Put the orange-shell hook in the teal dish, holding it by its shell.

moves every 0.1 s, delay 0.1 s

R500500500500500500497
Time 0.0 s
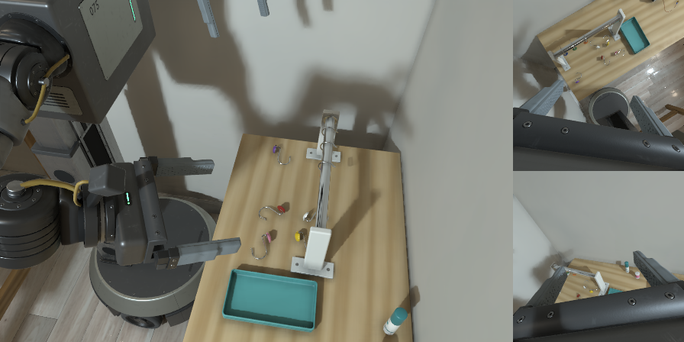C550 R490601322590532531531505405110e384622294 L493605431524593472419504442110e489531511

R503506497501502500500
R507515492502505500492
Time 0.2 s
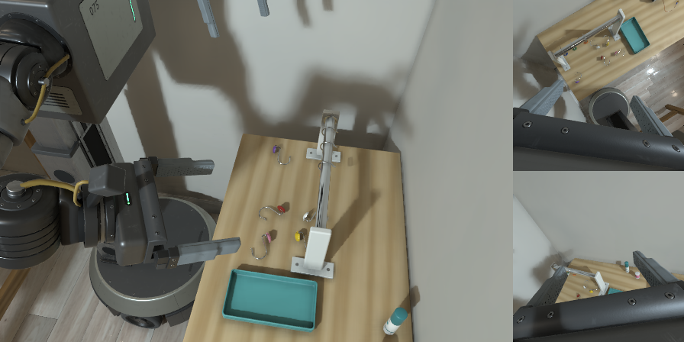C550 R490602322590532531531505405107e384622294 L493605431524593472419504442110e489531511

R512527485504509500500
R516538480506513500493
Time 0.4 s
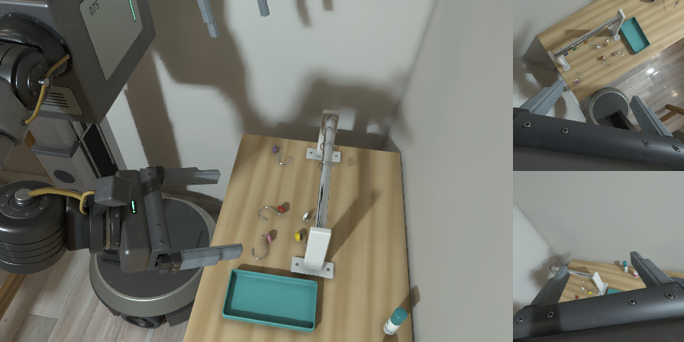C550 R492605320591531528527507404101e384624295 L493605431524593472419504442110e489531511

R518546480507515501500
R519550482507515501494
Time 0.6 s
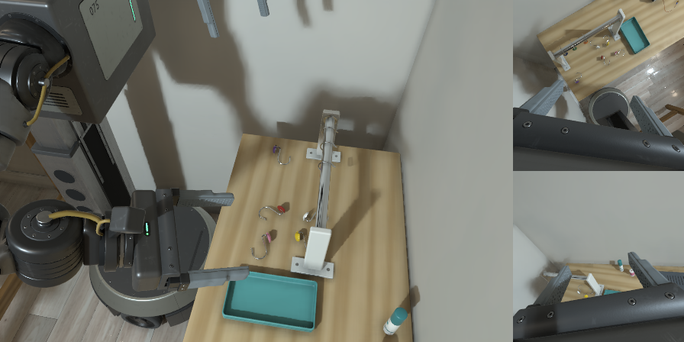C550 R495614315593530520518512402094e384630297 L493605431524593472419504442110e489531511

R518551488506515503500
R518553494506514504492
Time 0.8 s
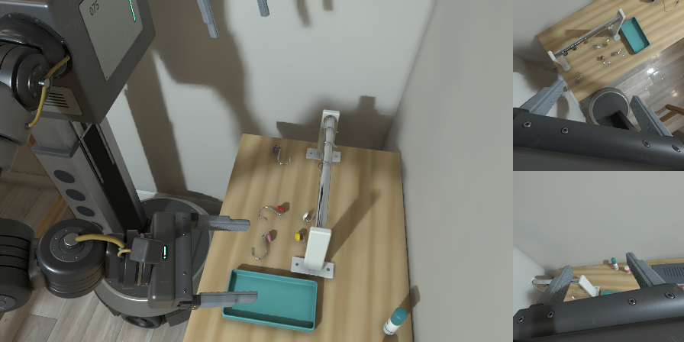C550 R498621313594531514510515402088e384637299 L493605431524593472419504442110e489531511

R517553503506513506500
R515553510506512507493
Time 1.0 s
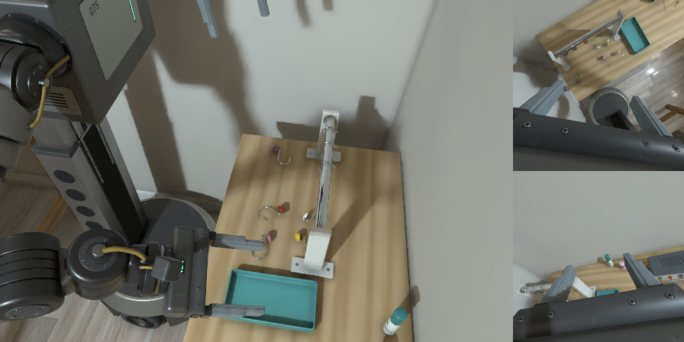C550 R503635311594534505497521402080e385642302 L493605431524593472419504442110e489531511

R513550519505511508500
R512548527504510509493
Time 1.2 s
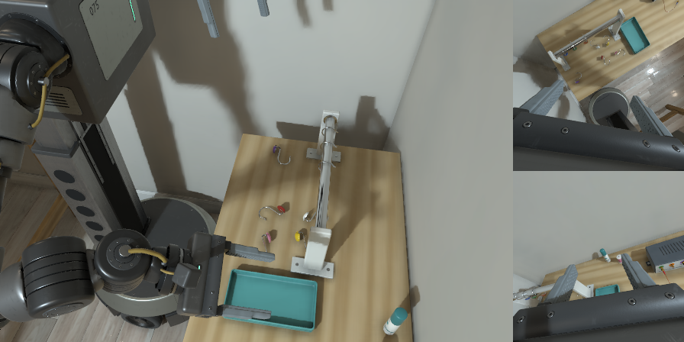C550 R506646313592539498488524404073e387647304 L493605431524593472419504442110e489531511

R511541534503508509500
R509536540502506510493
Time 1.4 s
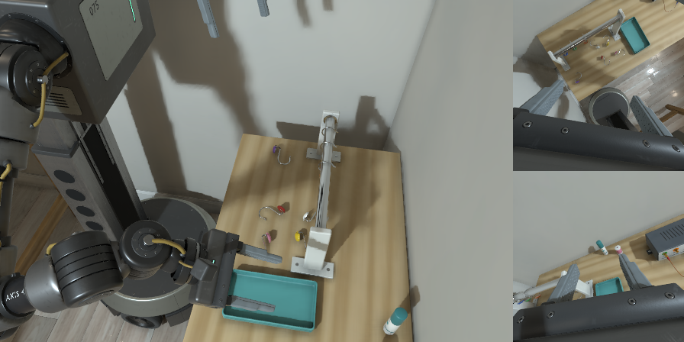C550 R508653318590543495482526405066e391651306 L493605431524593472419504442110e489531511

R508531546501504511500e542508505
R507527549501502511494e551503506
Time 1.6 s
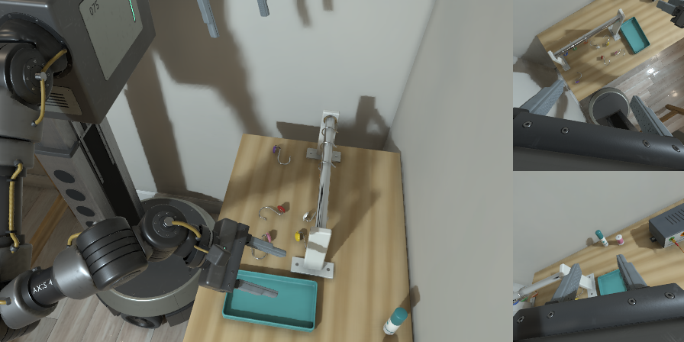C550 R510662328586551491475526407059e397654308 L493605431524593472419504442110e489531511

R506522551501501510500e559490502
R505518552500500510500e569474498
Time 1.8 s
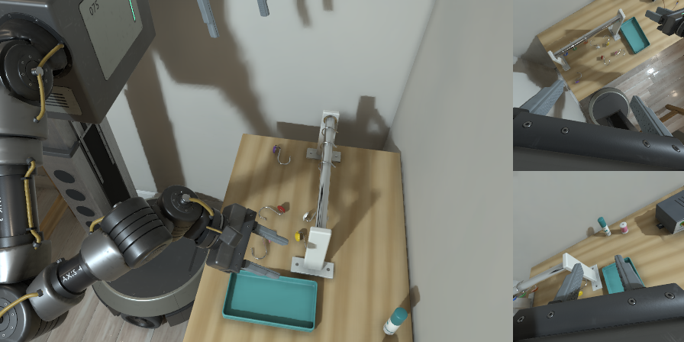C550 R511666336583555490472525407053e407655309 L493605431524593472419504442110e489531511

R504512546499499508494e570461497
R503508535499499507500e562453495
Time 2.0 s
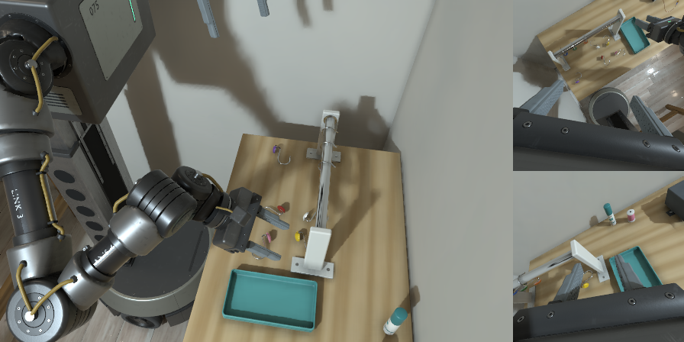C550 R513671349578561490470522407047e421651309 L493604431524593472419504442110e489531511

R502506528500499506500e554447496
R501505525500499505500e550444501
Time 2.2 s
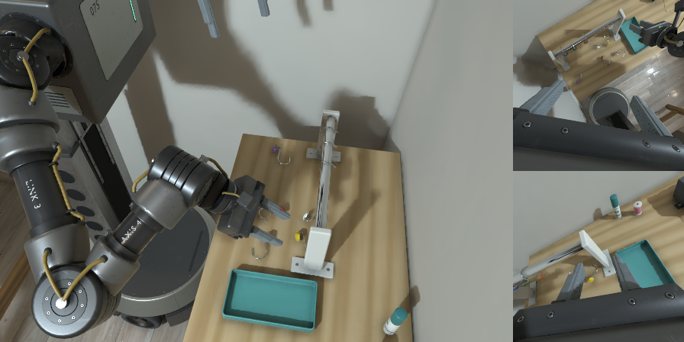C550 R513672355576564490470520407047e433643308 L493605432524593472419504442110e489531511

R501506526499498505497e552443509
R502507529499498506500e556441521
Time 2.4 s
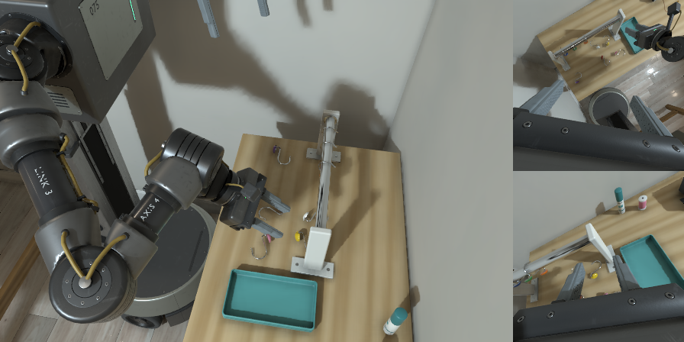C550 R514673360574566490470519407044e443632308 L493605431524593472419504442110e489531511

R503507532498498506500e560442533
R504506536498498506500e559447543
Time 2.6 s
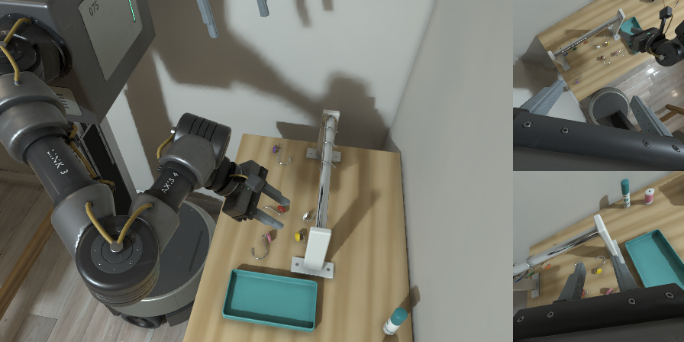C550 R514674366572568491471518406044e454620312 L493605431524593472419504442110e489531511

R506508542497497507500e557457556
R508511548496496508500e554462567
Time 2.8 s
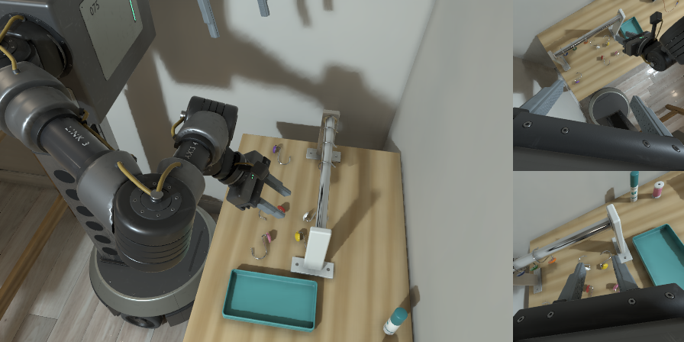C550 R515675372571570491472516405044e466609320 L493605431524593472419504442110e489531511

R511514551495496507497e546468572 Le501499500
R514515552494496506500e537472572
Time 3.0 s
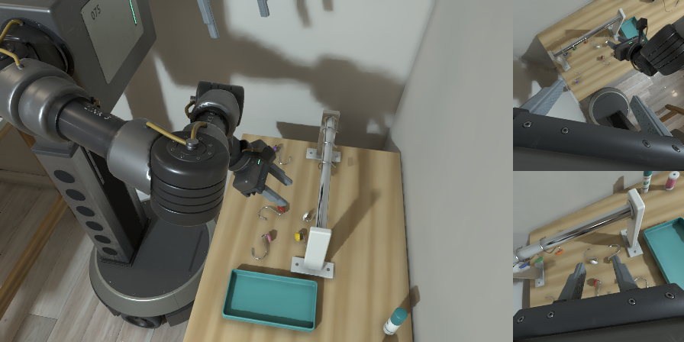C550 R517678381567573491474512404044e477602333 L493605431524593472419504442110e488533511

R515516549495495506500e527479566 Le505493498
R514520543495495505500e518494555
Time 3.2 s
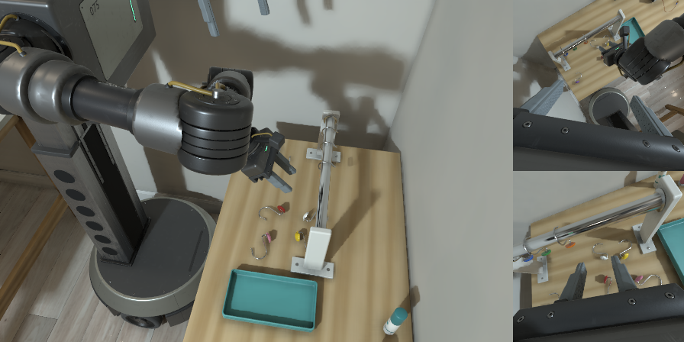C550 R521681394564576489477506403041e485596348 L493604432524593472419504442110e488531511

R511516533497496504500e511504537
R508509523498497502500
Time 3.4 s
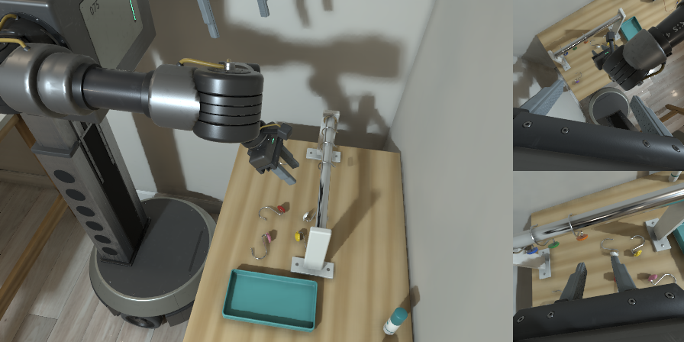C550 R523684401562578489479502402041e490594360 L493605432524593472419504442110e489532511

R503505512499498501500
hold
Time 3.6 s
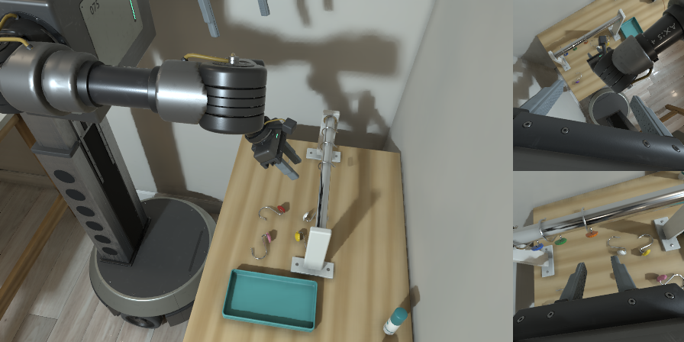C550 R525687406561578488481500402041e491595365 L493605432524593472419503442110e489531511

hold
hold
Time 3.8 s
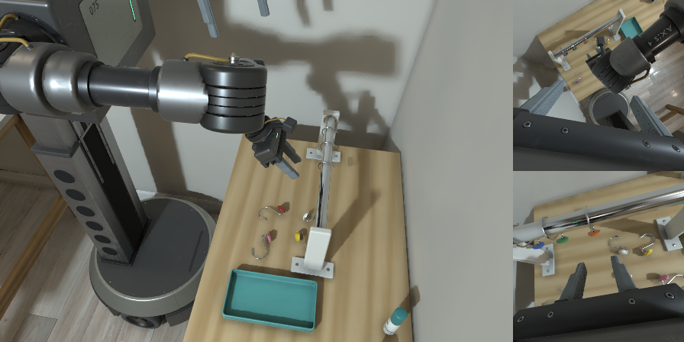C550 R525687407561579488482500402041e491596367 L493605431524593472419504442110e489531511

R509501498
R518502496
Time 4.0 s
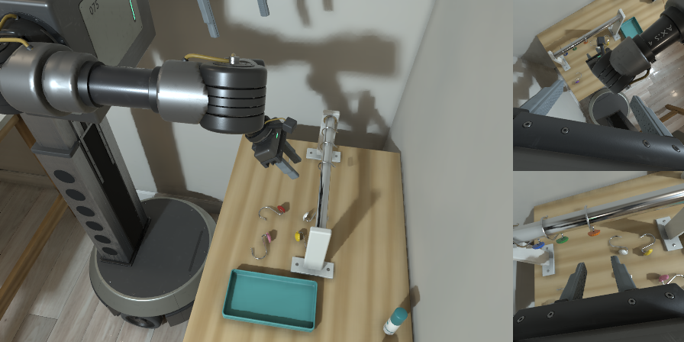C550 R525687407561579489482500402041e491596366 L493605431524593472419504442110e489531511

R526504494
R527506494
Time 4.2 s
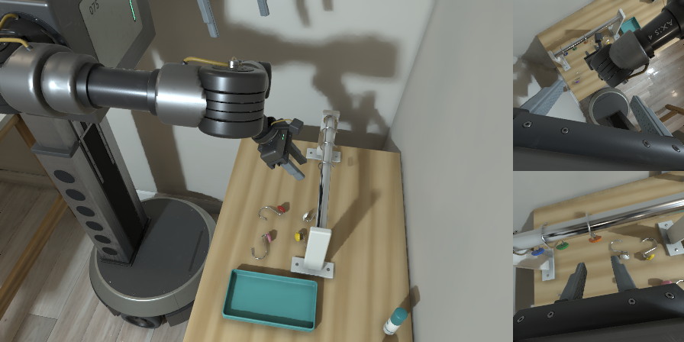C550 R530687406561579489482500402041e491596365 L493605432524593472419504442110e489531511

R525508494
R520508496501499500500
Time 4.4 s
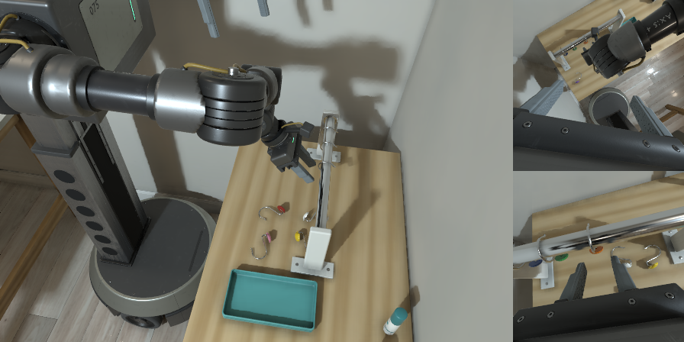C550 R535689405561579488482500402041e490598363 L493605431524593472419504442110e489531511

R516508497
R512507497
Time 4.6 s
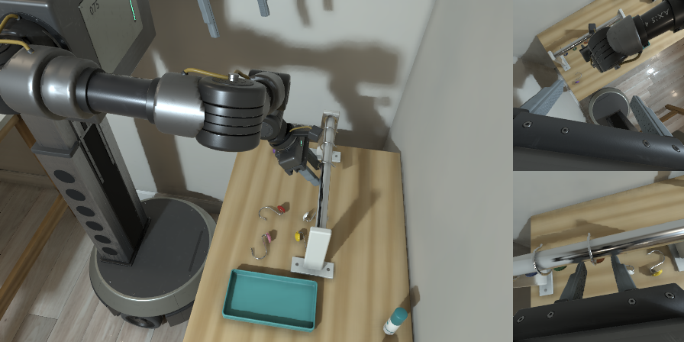C550 R539690404561579489482500402041e490599361 L493605431524593472419504442110e489531511

R507505498500500500500
hold
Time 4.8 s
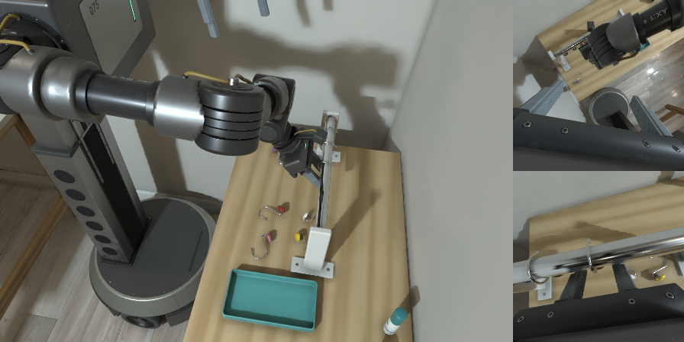C550 R542692403560579489482500402041e490601361 L493605431524593472419504442110e489531511

R500500501
R500499501500500500460
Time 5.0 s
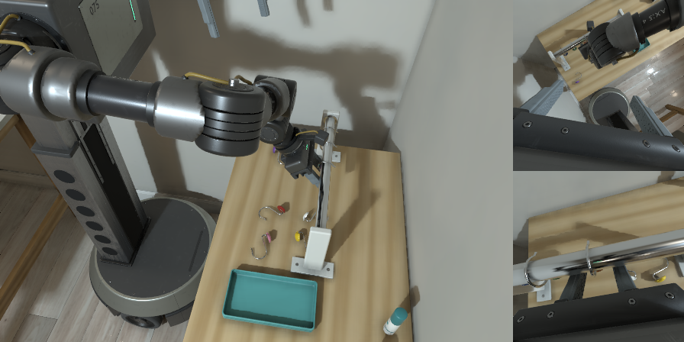C550 R542693403560579489482500402041e490601361 L493605431524593472419504442110e489531511

hold
hold
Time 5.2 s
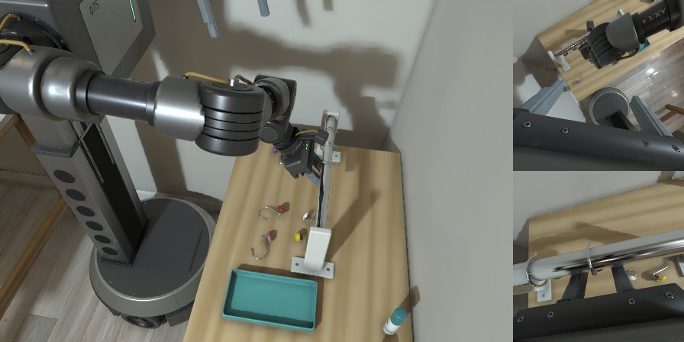C550 R542692403560579489482500402037e490601361 L493605431524593472419504442110e489531511

hold
hold
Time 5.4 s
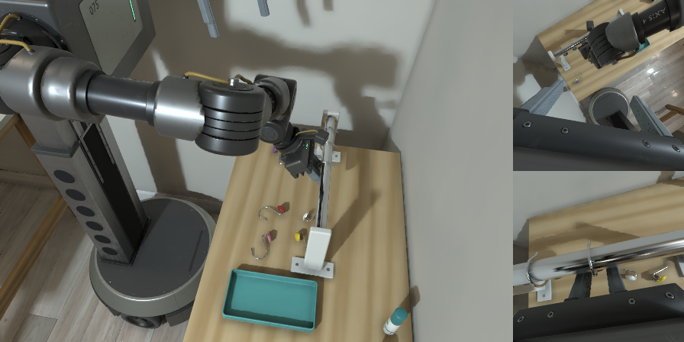C550 R542692403560579489482500402023e490601361 L493605431524593472419504442110e489531511

hold
R496495501
R491489502
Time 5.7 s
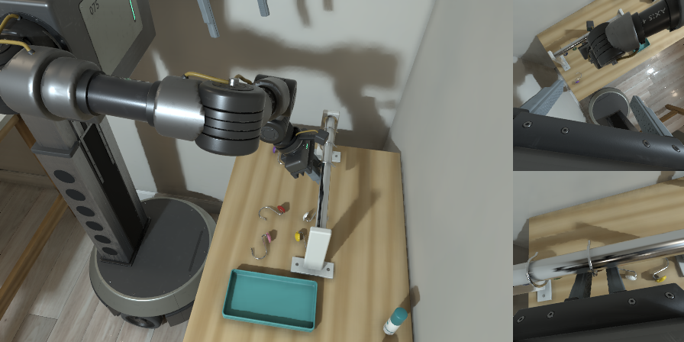C550 R542692403560579489482500402022e490601361 L493605431524593472419504442110e489531511

R486484502
R480483503e501485503
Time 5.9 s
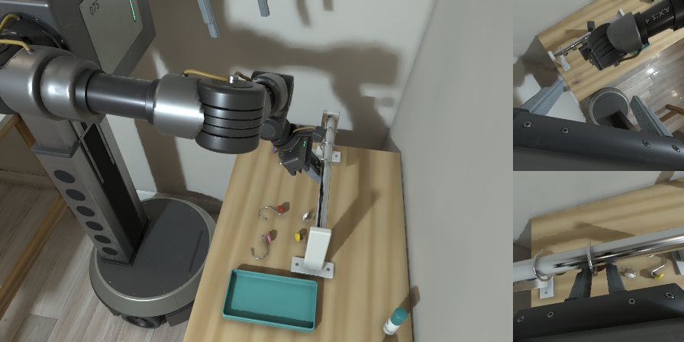C550 R540689404561579490482500402022e490599361 L493605431524593472419503442110e489531511

R473482505e500482506
R466483504500500501500
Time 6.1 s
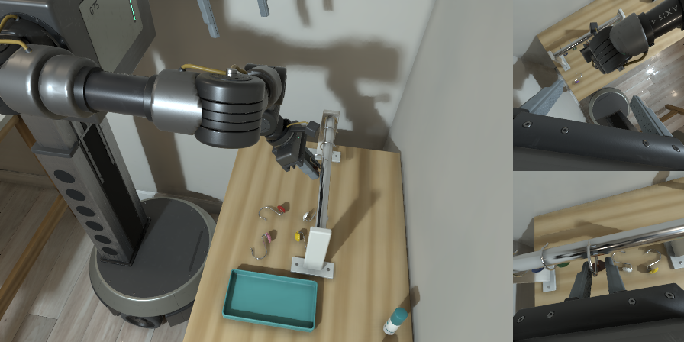C550 R535686405561579490482501402022e490597361 L493605431524593472419503442110e489531511

R463489491500500503500
R464497475500501505500
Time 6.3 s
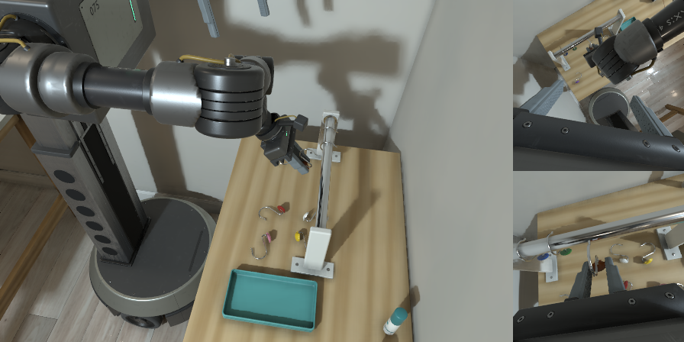C550 R528683405560579490483501401022e490593362 L493605432524593472419503442110e489531511

R470505460501501506500
R475510451501500507500
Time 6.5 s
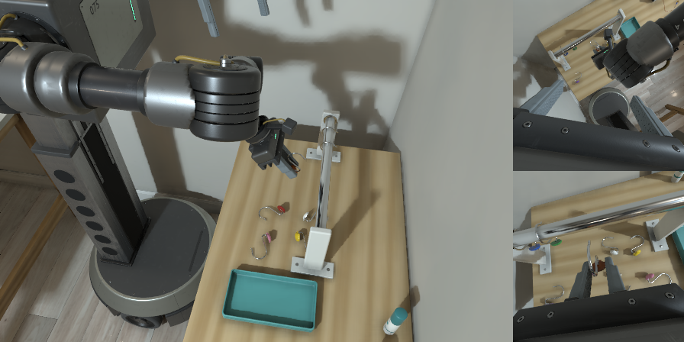C550 R521682399557581490482500402022e489591358 L493605432524593472419503442110e489531511

R478512448501500507500e474506441
R479512449501500507500e469505442
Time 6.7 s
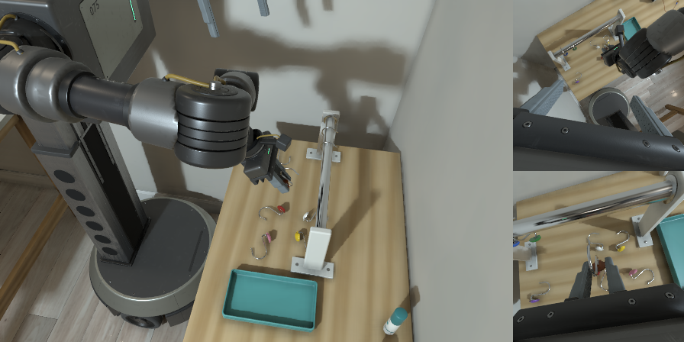C550 R517684392554583490482500402022e485592348 L493605432524593472419503442110e489531511

R480511450501500507500e464506443
R480511450501500507500e459508444
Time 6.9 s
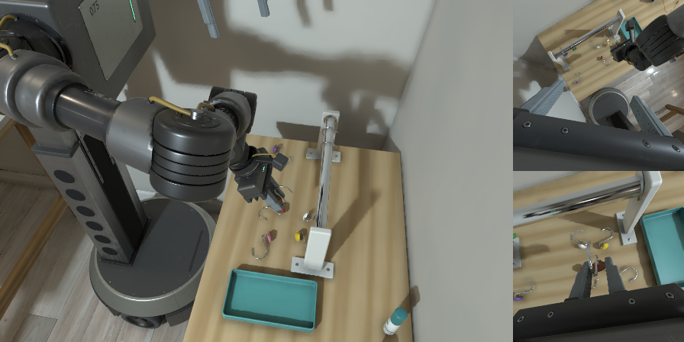C550 R512687379549587491482500402022e479593336 L493605431524593472419503442110e489531511

R480511450502500506500e457507447
R479512449502500506500
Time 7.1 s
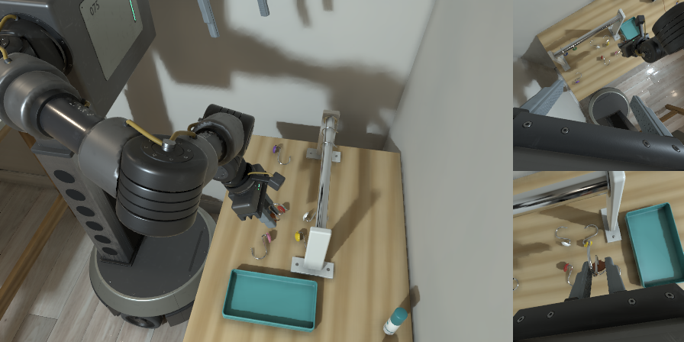C550 R508689369545589491482500402022e471595324 L493604432524593472419503442110e489532511

R479514449501500506500
R480514451501500506500
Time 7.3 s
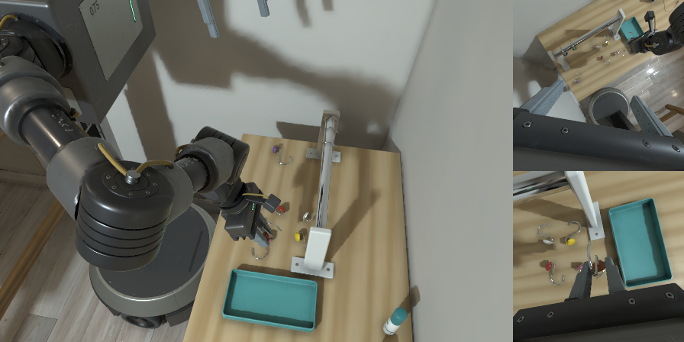C550 R504692358541591493482500402022e461596315 L493605431524593472419503442110e489532511

R482517455501500506500
R485519460501501506500
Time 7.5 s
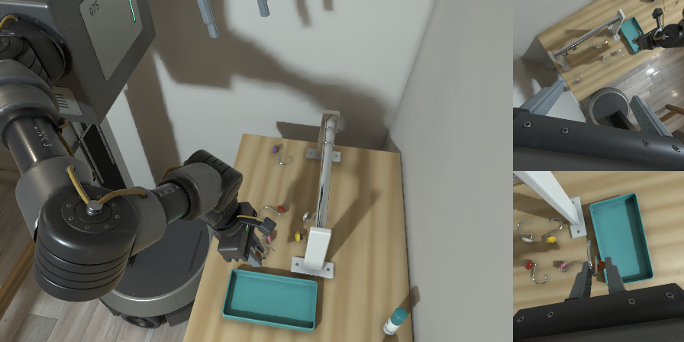C550 R500695348537593493482500402022e452598307 L493605431524593472419504442110e489531511

R489520472e481506488
R494518484500500503500e492507496
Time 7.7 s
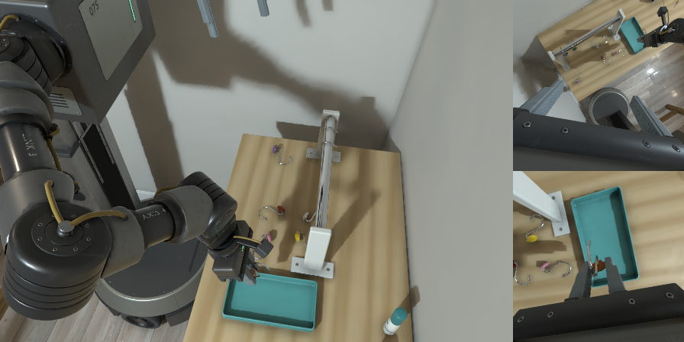C550 R497699340533594494481500402022e444600302 L493605431524593472419504442110e489531511

R498510494e498505499
R499504499e500502499
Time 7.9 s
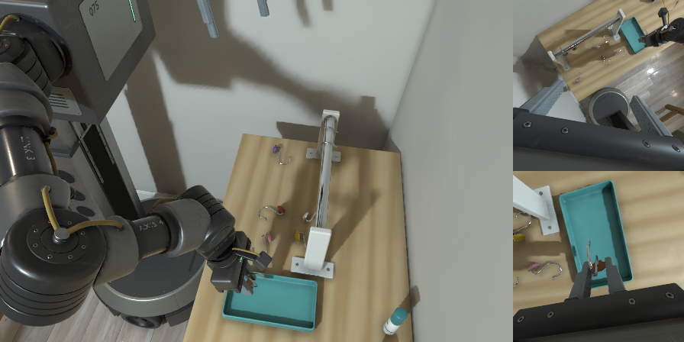C550 R496702338533594494482500402022e442601301 L493605431524593472419504442110e489531511

hold
hold
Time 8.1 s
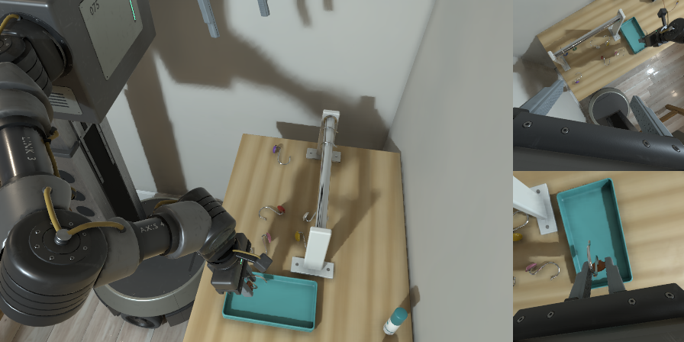C550 R496703338532595494482500402022e442602301 L493605431524593472419504442110e489531511

hold
R503508500
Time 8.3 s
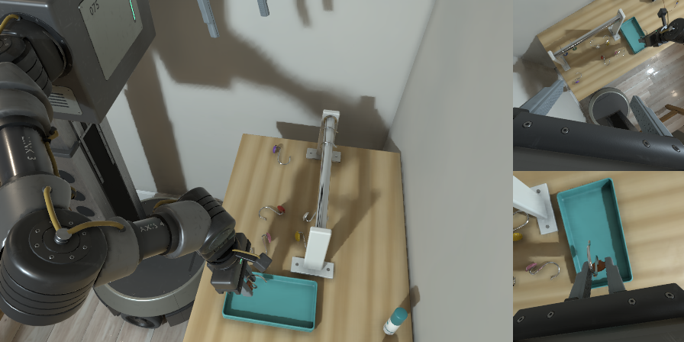C550 R496703338532595494482500402022e442602301 L493605431524593472419504442110e489531511

R505517499
R506524498
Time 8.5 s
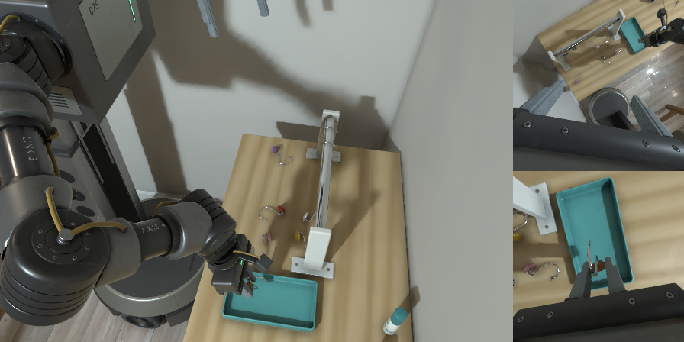C550 R496705338532595494482500402022e442603301 L493605431524593472419504442110e489531511

R506524498
R504519499
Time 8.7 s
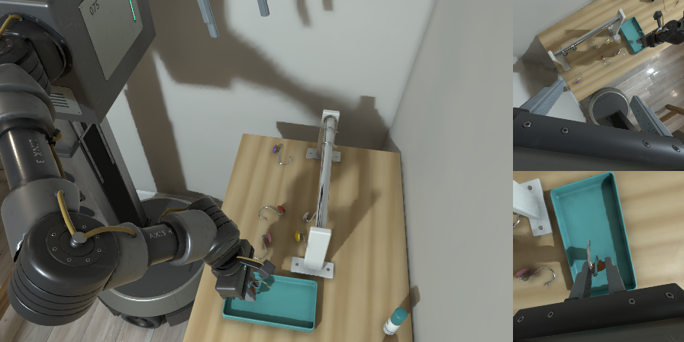C550 R497709338532595494482500402022e444606302 L493605431524593472419504442110e489531511

R502512500
R501506500
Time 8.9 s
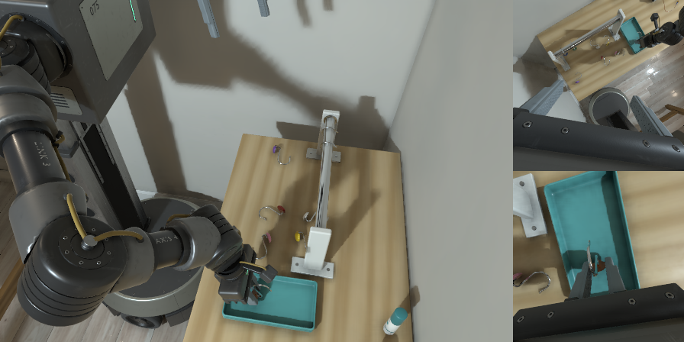C550 R499714337532595494482500402022e445608303 L493605431524593472419504442110e489531511

hold
hold
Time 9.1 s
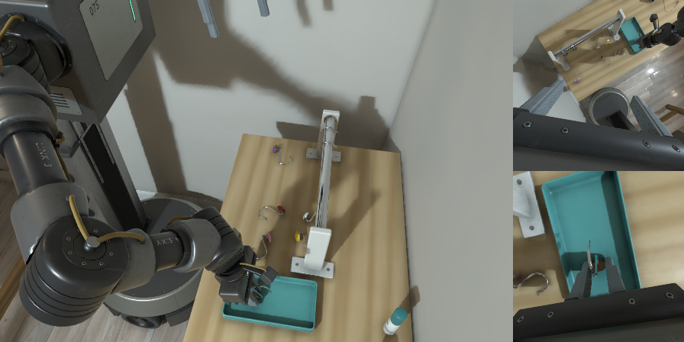C550 R499715337532595494482500402022e445609304 L493605431524593472419504442110e489531511

hold
R500500500500500500527
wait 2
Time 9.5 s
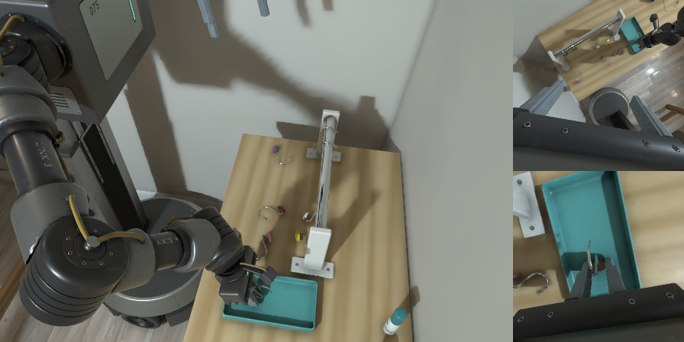C550 R499715337532595494482500402022e445609304 L493605431524593472419504442110e489531511

hold
hold
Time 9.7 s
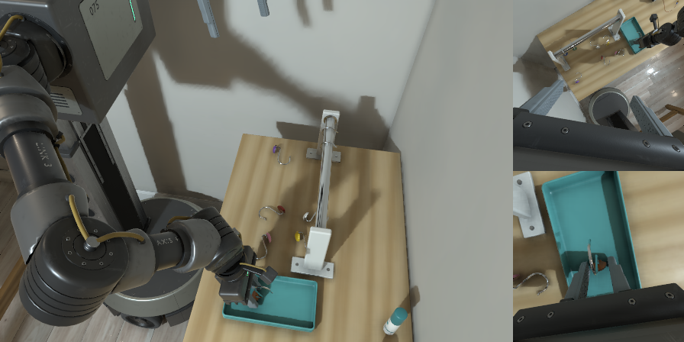C550 R499715337532595494482500402038e445609304 L493605431524593472419504442110e489531511

hold
R498496500
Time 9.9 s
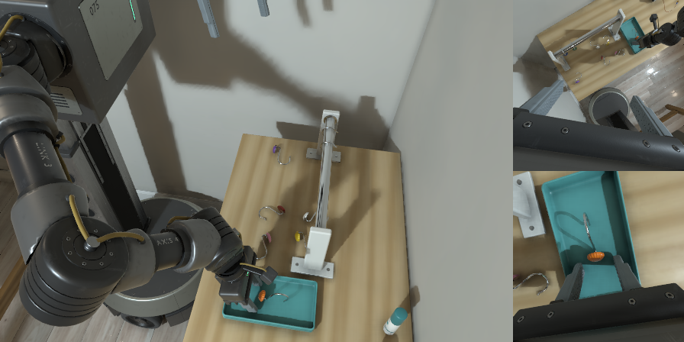C550 R499715337532595494482500402049e445609304 L493605431524593472419504442110e489531511

R496489501
R493478501500500498500
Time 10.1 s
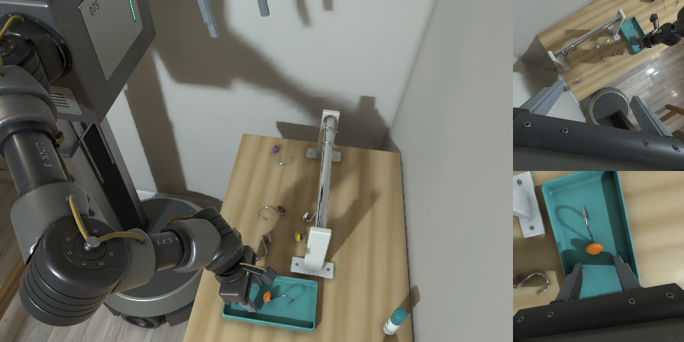C550 R499715337532595494482500402049e445609303 L493605431524593472419504442110e489531511

R491468502500500495500e483483490
R490463502499500492500e478482487
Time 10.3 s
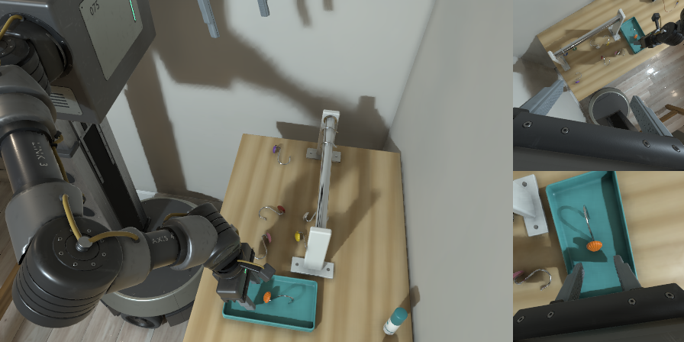C550 R498712337532595494482500402049e443607302 L493605431524593472419504442110e489531511

R491464502498501489500e476486488
R493469502498501489500
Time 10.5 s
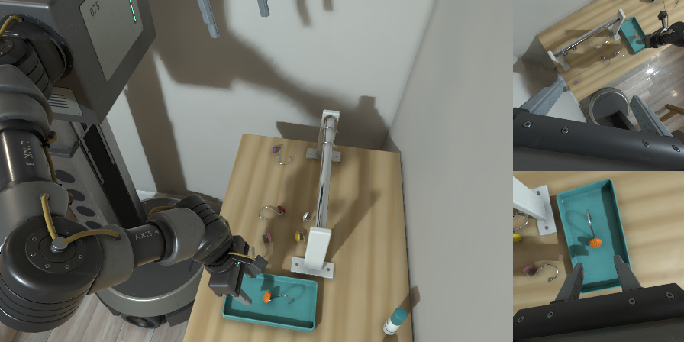C550 R495703338538592493482500402049e439603300 L493605431524593472419503442110e489532511

R495478501498500491500
R497487501499500495500
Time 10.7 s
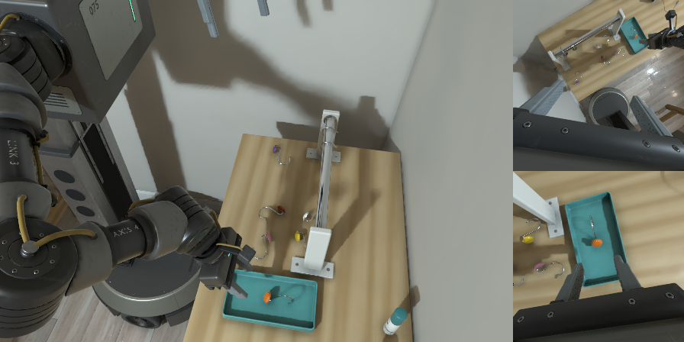C550 R494696338545589492481500402049e434601297 L493604431524593472419504442110e489531511

hold
hold
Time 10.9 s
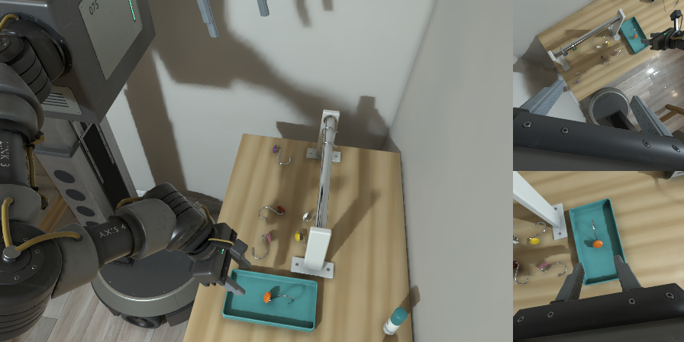C550 R493693338549587491481500402049e431601296 L493605431524593472419504442110e489531511

hold
hold
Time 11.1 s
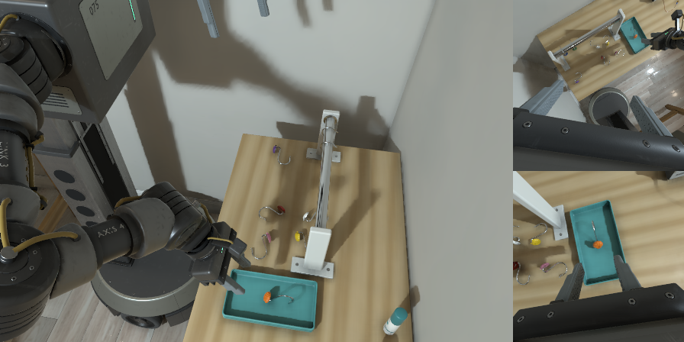C550 R493693338549587491481500402049e431601296 L493605431524593472419504442110e489531511

hold
hold
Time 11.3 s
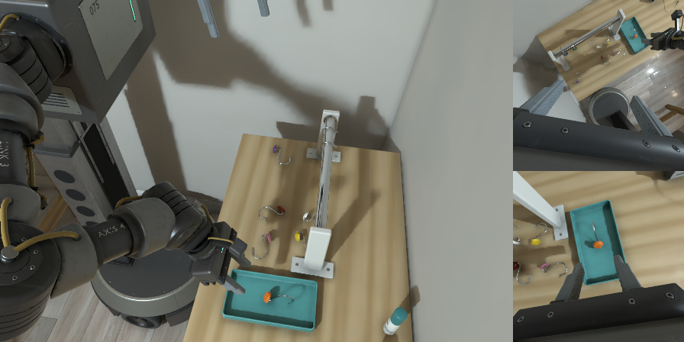C550 R493693338549587491481500402049e431601296 L493605431524593472419504442110e489531511

hold
hold
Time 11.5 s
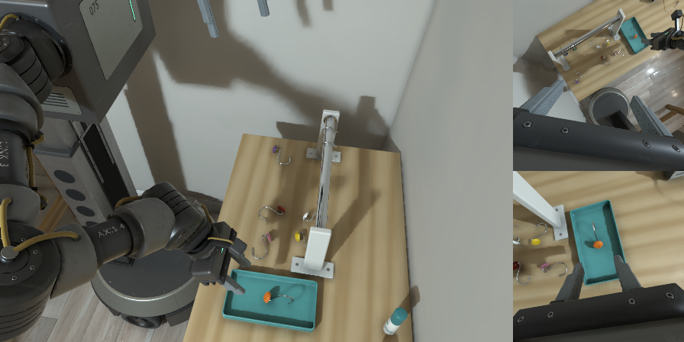C550 R493693338549587491481500402049e431601296 L493605431524593472419504442110e489531511

hold
hold
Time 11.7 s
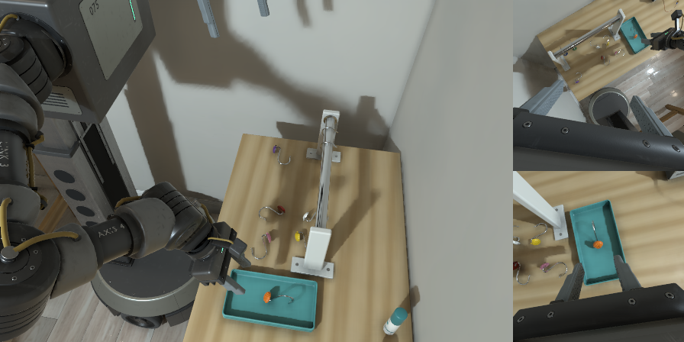C550 R493693338549587491481500402049e431601296 L493605431524593472419504442110e489531511

done
